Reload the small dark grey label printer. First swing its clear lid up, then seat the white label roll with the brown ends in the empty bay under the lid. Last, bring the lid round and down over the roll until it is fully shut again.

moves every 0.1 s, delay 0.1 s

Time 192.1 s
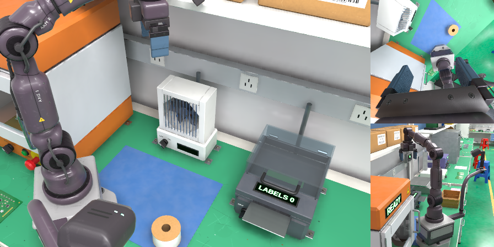C540 R478597432500600499529500404094e416576401

hold
R501504497500501500500
R503511492500502499500
R508520485500504498500
R514529480501506497492
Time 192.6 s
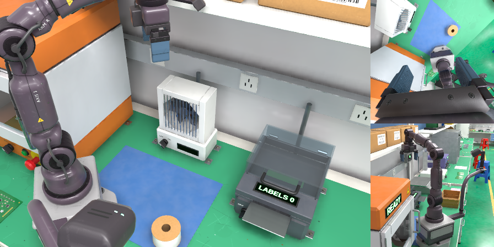C540 R480602429501600500526499403094e414576400

R520534477501508496500
R525535476501510496493
R530535477501510495500
R534534479501511495494
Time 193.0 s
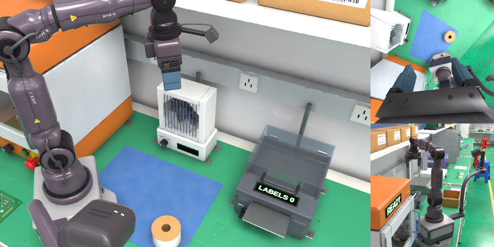C540 R491617419507600501513500401079e414576400

R537532480501511495500
R537532481500511494494
R537532482500511494500
R538532484501511494493
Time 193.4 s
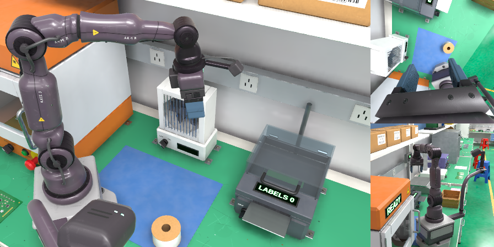C540 R506631411515599500497500400067e424576402

R538533486501511494500
R538534489501512494493
R539535492501512495500
R539535495501511495492
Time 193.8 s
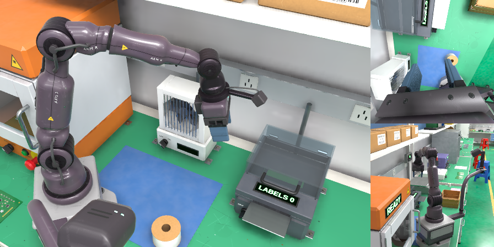C540 R522646406522598498480503402053e439580405

R539535498501511494500
R539535501501511494493
R538536503501510494500
R537537505501510495489
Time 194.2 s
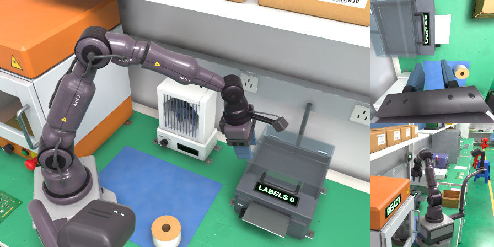C540 R539661406529596495465506406038e455587408

R534537505501509495500
R528537503501508496500
R520531501501506496500
R513522501501504497500
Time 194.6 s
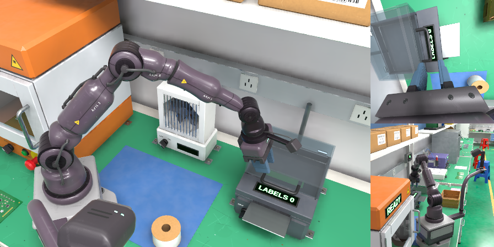C540 R551676406534594493455509411027e467597411

R507513501
R504507500
hold
hold
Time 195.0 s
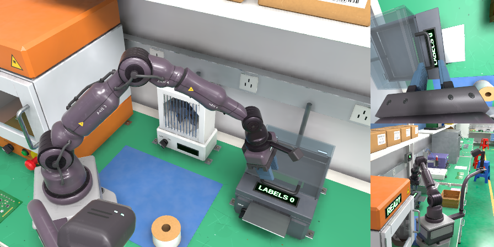C540 R553680406535593493454511412027e469599412

R501501501
R504509500
R507518499
R511527498
R513531498
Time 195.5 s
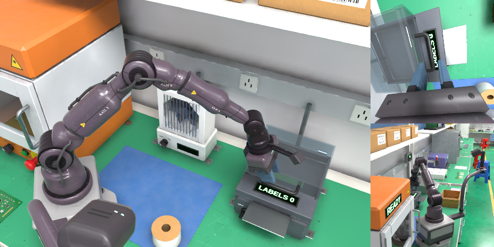C540 R555685406535594493454511412027e474604412

R511528498
R508520499
R504511500
hold
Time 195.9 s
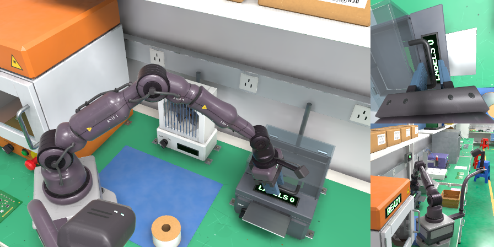C540 R559696406535594493454510412027e479611412

hold
R500499500500500500480
hold
hold
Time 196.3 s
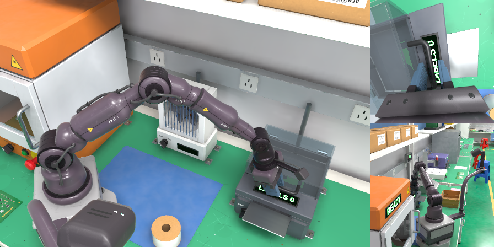C540 R559696406535593493454511412012e479610412

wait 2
R499500499500501500497
hold
R499500499500501500497
R499500499500501500497
R500499499500501500497
R500492500502501499497
R501481502505501498497
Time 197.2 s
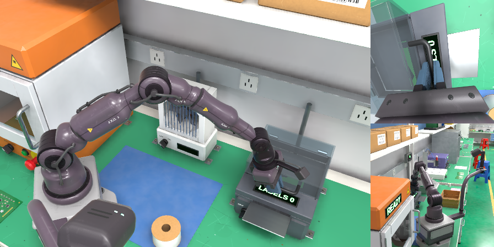C540 R559696406535593493455511411010e478610411

R503468506508501496500
R506457511510502494500
R509451517512502493500
R512449522514502492500
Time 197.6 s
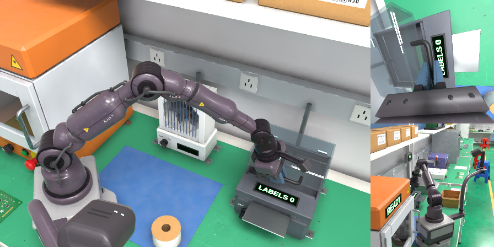C540 R561681409540591505456524414010e473602406

R515452527514502491497
R517455531514501492500
R519459536514501492500
R521463539514501492500
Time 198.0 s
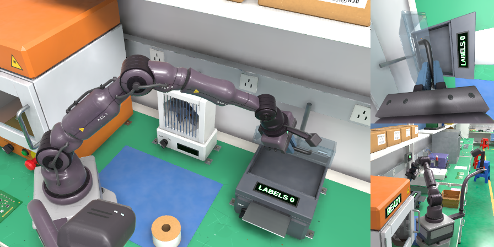C540 R567661420550584523459546421010e471600405

R522468542514501492500
R523473544515501492500
R524479545514500492500
R523484544513500493500
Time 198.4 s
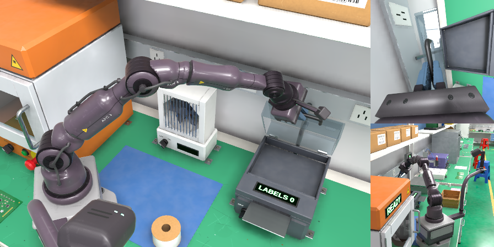C540 R577648438559572538464565433010e475605408

R520489539512500494500
R516494532510499495500
R512497523507499496500
R508499516504500497500
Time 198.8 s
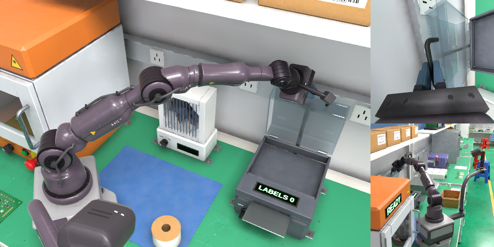C540 R584644453564561548469577443010e481614413

R504499509502500498500
R501500504
hold
hold
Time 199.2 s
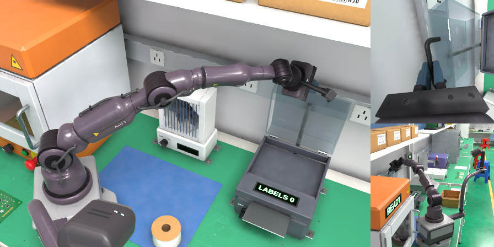C540 R586644456565558549471579446010e481616414

R500499500500500500500
hold
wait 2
R500500500500500500517
hold
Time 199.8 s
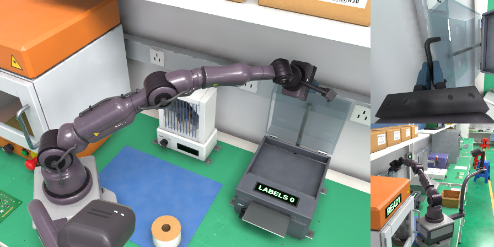C540 R586644456565558549470578445011e482616414

hold
R500501499
hold
hold
R494496496501499500500
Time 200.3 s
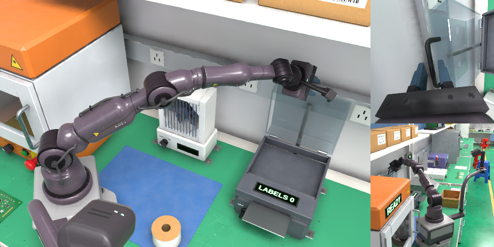C540 R586644456565558549471578445027e482616414

R486491491
R477488484499503502500
R470491479497506504509
R468501476496510507500
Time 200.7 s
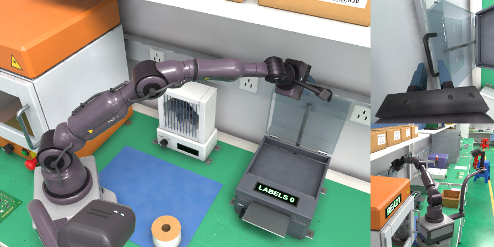C540 R577640450565560546467577446035e473602410

R469511477496513510513
R469516478495514511500
R469516478495514511512
R469516477495515511500
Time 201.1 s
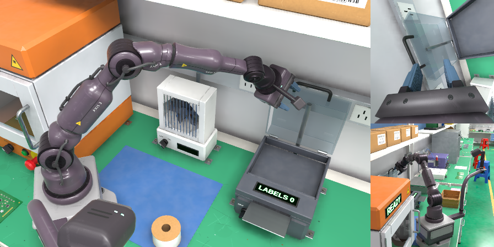C540 R564645440563572529446567449060e461592412

R469516477495515511511
R468517478494515511500
R468517478494515511508
R468517478495515511500
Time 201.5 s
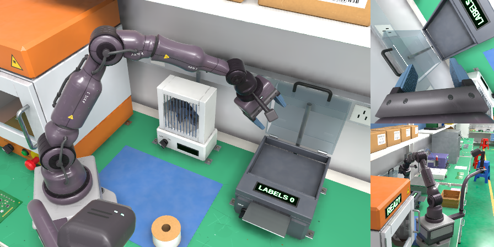C540 R550652430556583510427554459079e453587417

R468517477495514511507
R467517477495514511500
R466517477494515510508
R465517478494515511500
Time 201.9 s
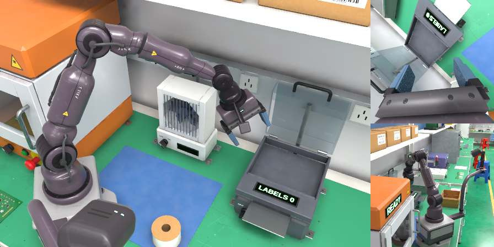C540 R536659420543590493412540473094e447585419

R465517478495515511500
R465518477495515511500
R464519476495514511500
R461521475495514510500
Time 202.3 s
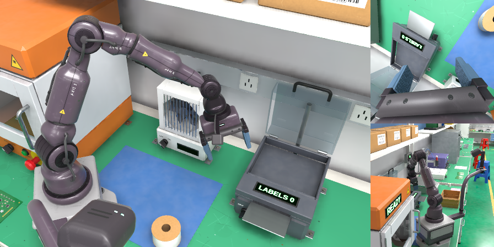C540 R521667410525594479403524490094e443584420

R459524474495514510500
R459526474495512509500
R460527474496511508500
R460527475497510507500
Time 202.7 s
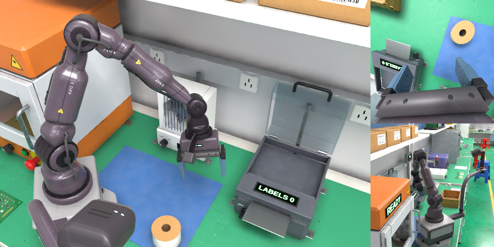C540 R503678399508595469401511507094e442583421

R460528475497509507500
R462531477497508506500
R465533478497507505500
R472537482498506504500
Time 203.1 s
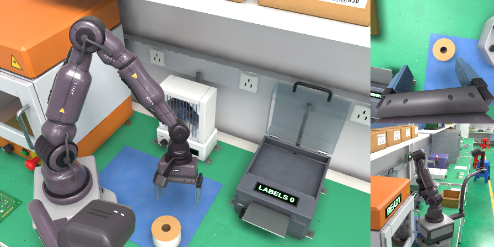C540 R487691389496593465402503519094e446586423

R480538488499504503500
R489532494499502502500
R496523498
R499513500
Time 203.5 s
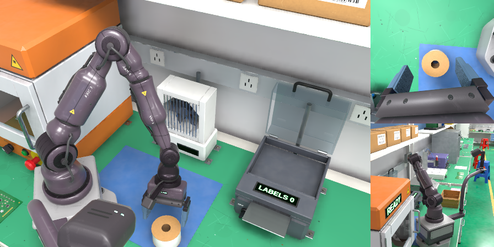C540 R481705385492593463403500523094e458594426

R500506500
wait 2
R500500500
hold
R500502500
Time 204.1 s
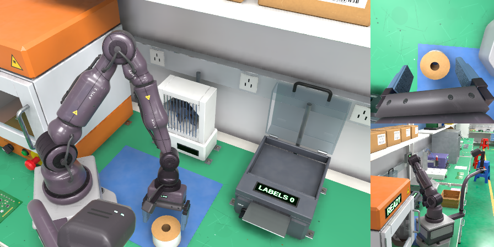C540 R481706385492593463403500523094e459595426

R499507501
R499514502
R499522502
R500527502
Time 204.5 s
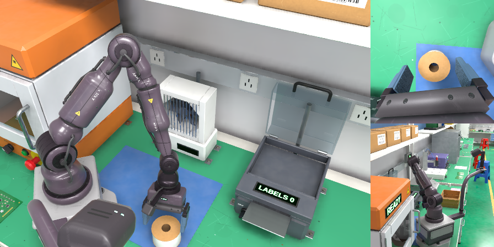C540 R481712386492593463403500523094e464599427

R500528501
R500527500
R500523500
R500517500
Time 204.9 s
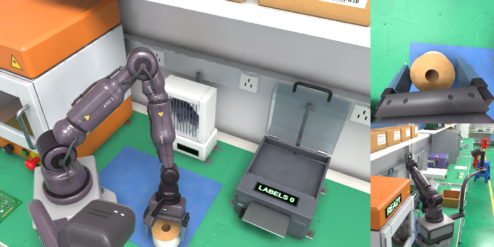C540 R481724386492593463403500523094e472609429

R500509500
hold
hold
R500499500500500500483
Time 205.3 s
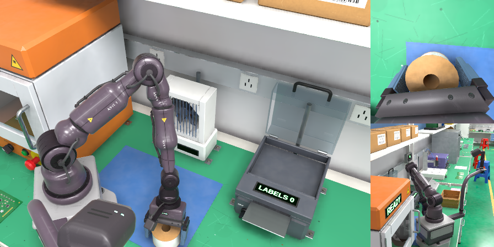C540 R481726386492593463403500523094e474611428

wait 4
R500500500500500500490
hold
hold
R502491501
R504480501
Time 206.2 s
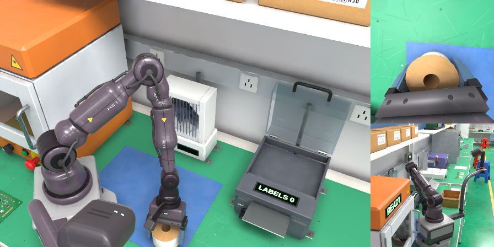C540 R481725386492593463403500523083e473610429

R508467501500499500500
R512458502500498500500
R518454505500494500500e468467494
R523455508500489501500
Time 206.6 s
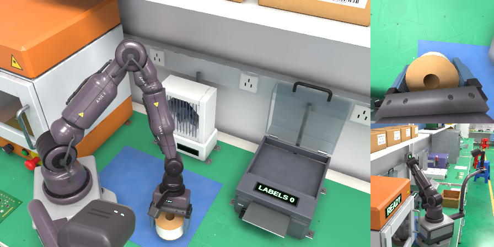C540 R486708387494593464402501519083e461597427

R526461510500485500500
R528469511500482500500
R528477512499482500500
R527482513499482500500
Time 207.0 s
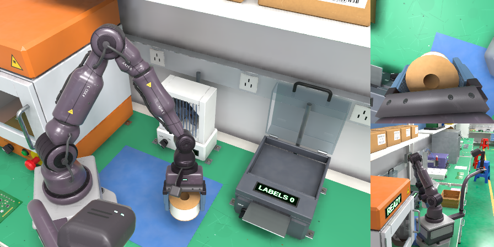C540 R498694392502593463400500494083e453590425

R526486513500482500500
R526488513501482500500
R526489514500481499500
R527490514500481499500
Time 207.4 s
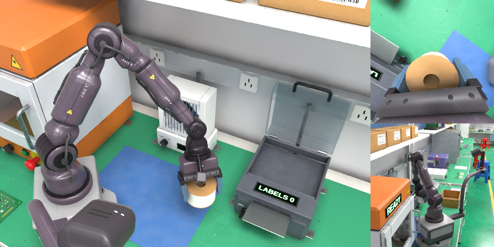C540 R509689398512593465406500467083e452589423

R529491515500482500500
R530491515500482500500
R532492516500482500500
R534493518500482499500
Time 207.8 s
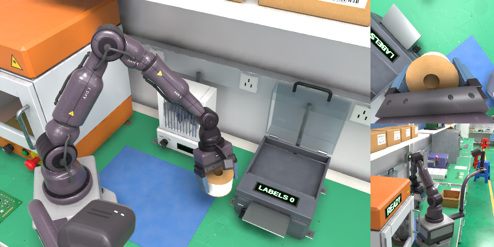C540 R522685405521593469418500443083e455590422

R537494519500482499500
R539494519500481500500
R541495520500481500500
R544497522501482499500
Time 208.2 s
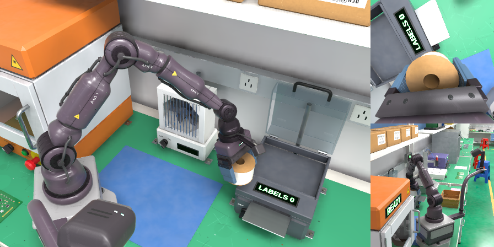C540 R539683413529593476437499423083e463595421

R547499523501483499500
R548500523500483500500
R548501524500483500500
R548503524500484499500
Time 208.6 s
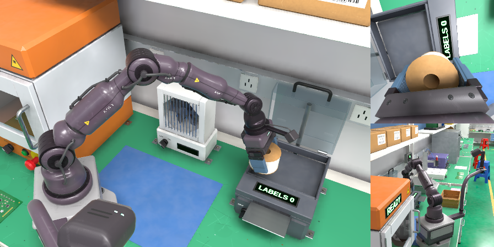C540 R559683423533593484458499409083e475607419

R545510522501485499500
R539519519501487499500
R528529513500491499500
R516535508500495499500
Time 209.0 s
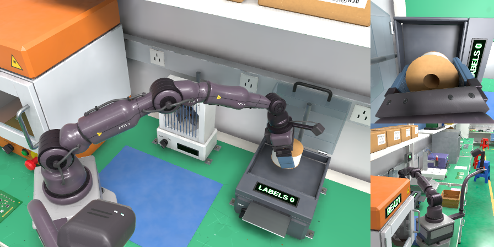C540 R575691431536593491476500403083e486629419

R507531504
R502523502
R500514500500500500500
R500507500
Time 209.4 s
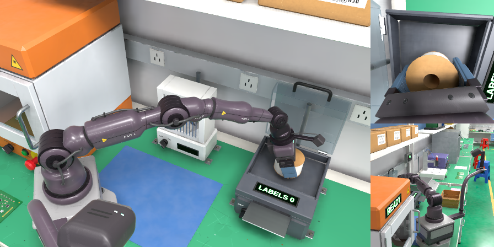C540 R577701432536593492478500403083e488637419

R500502500
hold
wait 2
R500500500
R500503500
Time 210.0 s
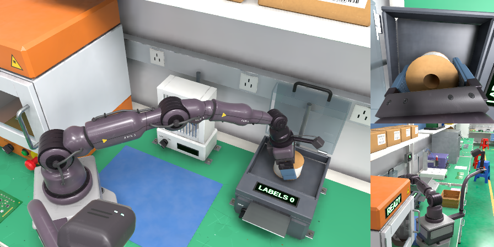C540 R577702432537593492478500403083e488638419

R500505500
R500505500
R500505500
R500505500
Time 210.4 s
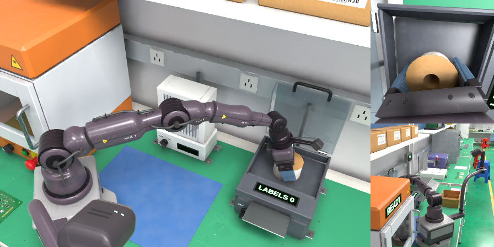C540 R577704432536593492478500403083e488639419

R500499500
hold
hold
hold
hold
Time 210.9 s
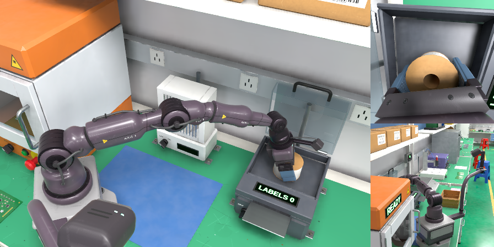C540 R577704432536593492478500403083e488639419

hold
R500500500500500500511
hold
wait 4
R500491500
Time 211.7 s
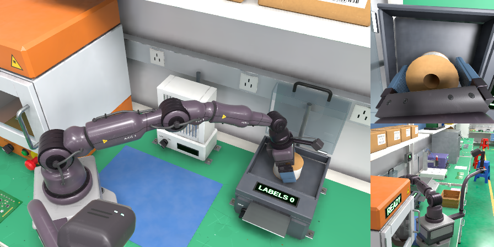C540 R577704432536593492478500403094e488639419

R500480500
R500468500
R500461501501500500500
R498457502506501498500
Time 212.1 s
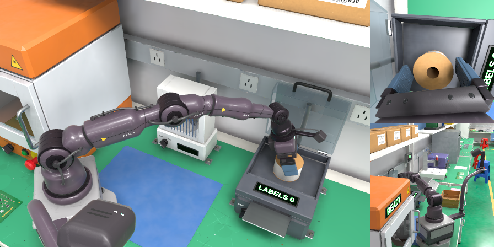C540 R577692432537593492478501403094e487632419

R497456503511503496491
R495458503514504495500
R495461504516504495487
R495462505517504495500
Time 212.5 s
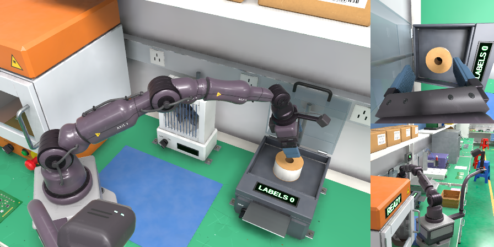C540 R575674434543590508474521406073e482616414

R496462506517504494488
R497463507516505494500
R498464508516505494490
R500465511517504494500
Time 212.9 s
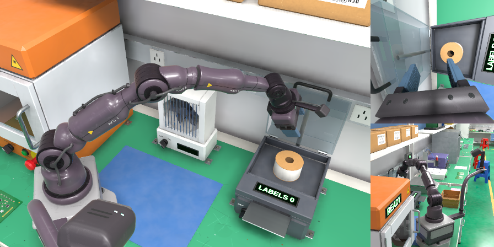C540 R573658437551582526470546416051e476606408

R501465512517504494490
R503466515517504495500
R505468519517504495493
R509472522517504494500
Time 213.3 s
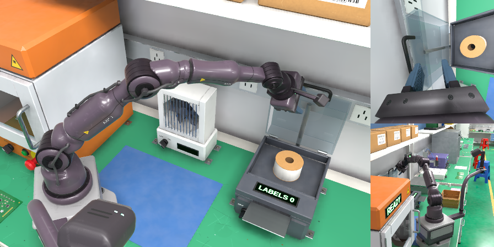C540 R575643443559568542470568433034e473602405

R514478525516504494493
R520496524510503497500
R523512522504501499500
R520517516
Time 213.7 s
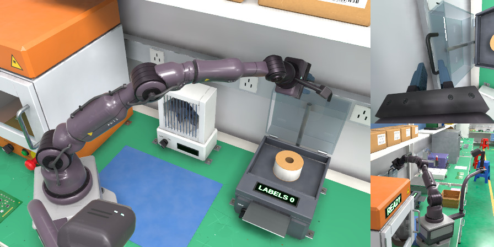C540 R582640454564558550471579445027e479610409

R514513510500500499500
R507507505
hold
hold
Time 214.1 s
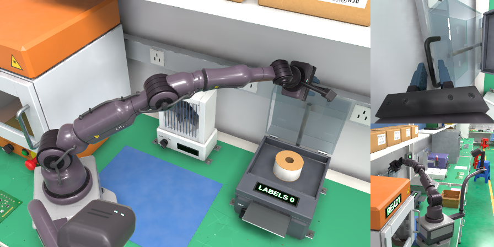C540 R586644456565558550472579446027e482616412

R500500500500500500481
hold
hold
R500500500499500500497
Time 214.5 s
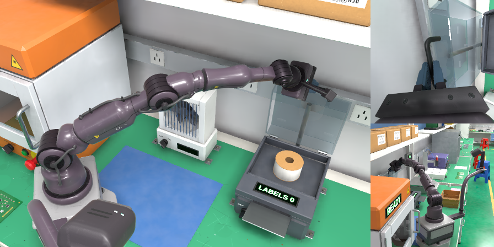C540 R586644456565558550471579446010e482616412

hold
R500500500500500499497
R500500500500500499497
R500500500499499500497
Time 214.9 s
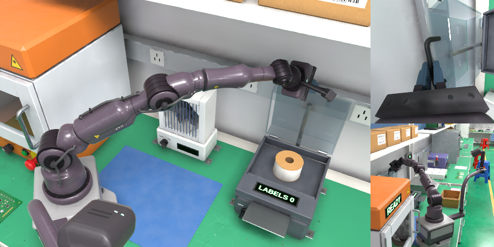C540 R586644456565558550471579446010e482616412

R500500500499499500497
hold
R500500500500500499497
R500500500500500499497
hold
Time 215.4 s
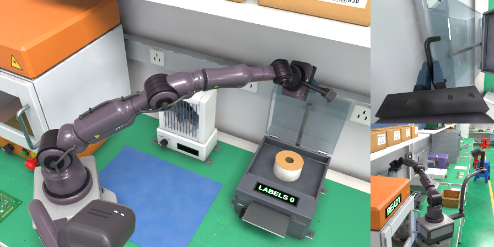C540 R586644456565558549471579446010e482616412

R500500499499499500497
R496501493498499501497
R492502484496500502500
R486505473492500503500
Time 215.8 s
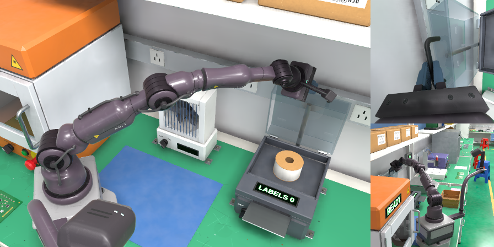C540 R584644453564560548470577444010e481613410

R481509463488500505500
R478515458486500506500
R477520456486500507497
R478526457486500507503
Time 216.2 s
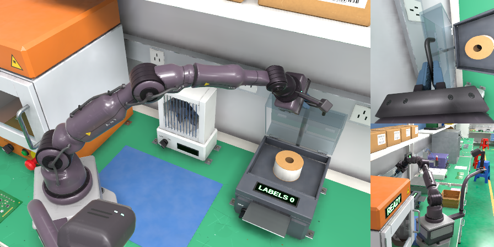C540 R575649437558572537464564432009e474603404

R479530459486500507497
R480534462486500508500
R482536465486500508497
R483539468486500507497
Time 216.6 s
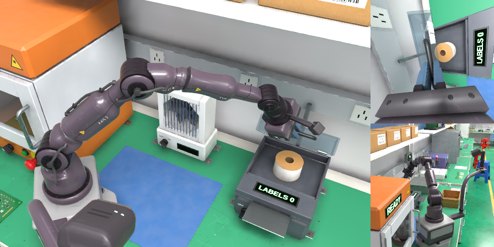C540 R567663420550584522459545421010e471600401

R485542471487501507500
R488544475487501507500
R490544479488501507500
R493538485489501507500
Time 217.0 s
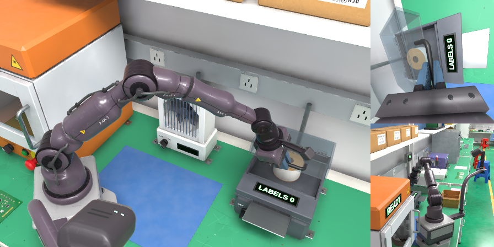C540 R561681410542590506456526414010e474603403

R495532489491501506500
R497524493494501504500
R498517495496501503500
R499511497497501502500
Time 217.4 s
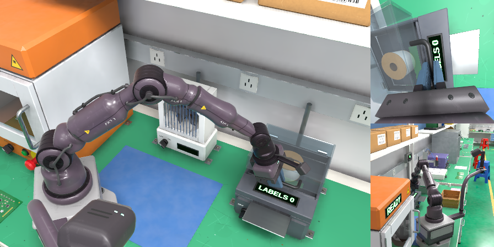C540 R559692406537593497455515412010e477607407

R500507498498501502500
R500505499
R500503499499501501500
R500502499
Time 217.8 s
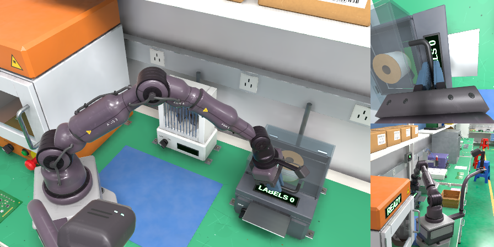C540 R559695406536593495455512412010e478609408

R500502499
R500502499499501501500
R500502499
R500502499
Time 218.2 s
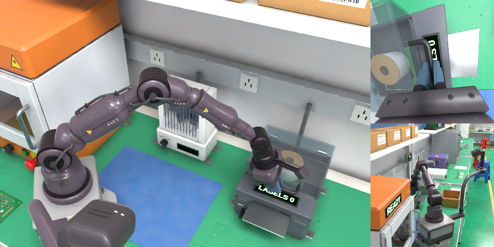C540 R559695406536593494455511411010e479609408

R500503499
hold
hold
R500500500500500500500
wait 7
R500500500500500500517
hold
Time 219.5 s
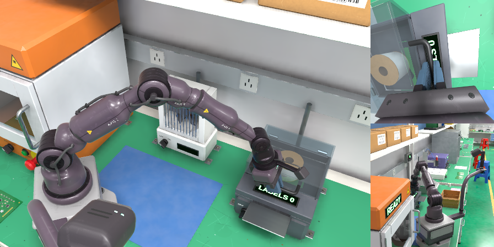C540 R559696406536593494455511411011e479610408

hold
hold
R499498500
R497493501500501501500
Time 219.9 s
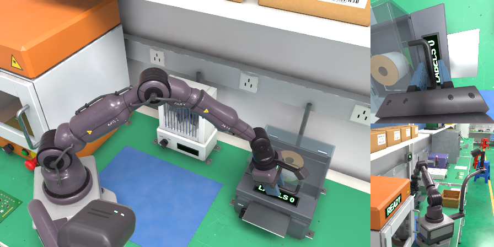C540 R559696406536593494455511411027e478609408

R495485501
R491474502
R486465503
R484458504
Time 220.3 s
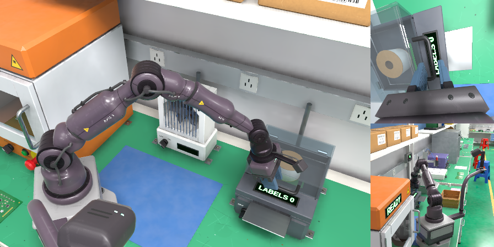C540 R555685406535593493454511412027e473602408

R484457503500500500540
R485460503500500500540
R487466503499500500540
R491475502499500500537
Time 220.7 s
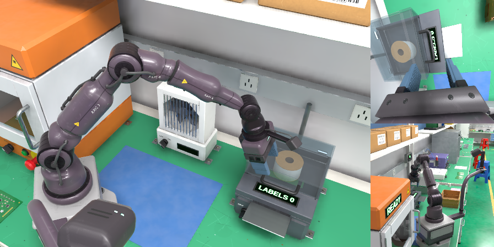C540 R549668408535593493454511412075e463592409

R495484501
R497492501
R499496501
hold
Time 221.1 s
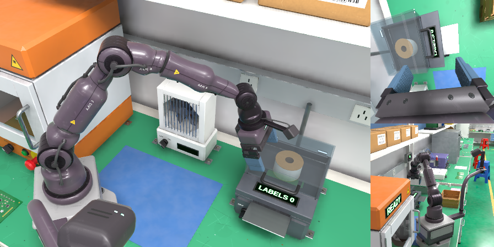C540 R547664408535593492454510412094e460590409

hold
R500500500
hold
hold
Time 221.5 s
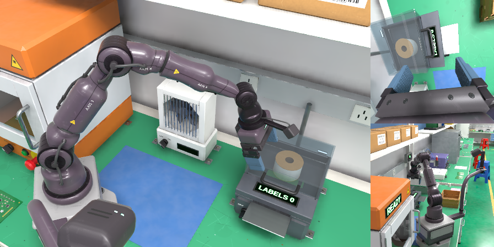C540 R547663408535593492454510412094e460590409

hold
hold
hold
hold
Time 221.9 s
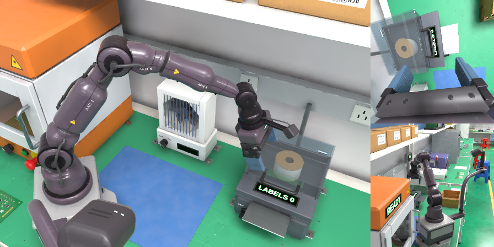C540 R547663408535593492454510412094e460590409

done
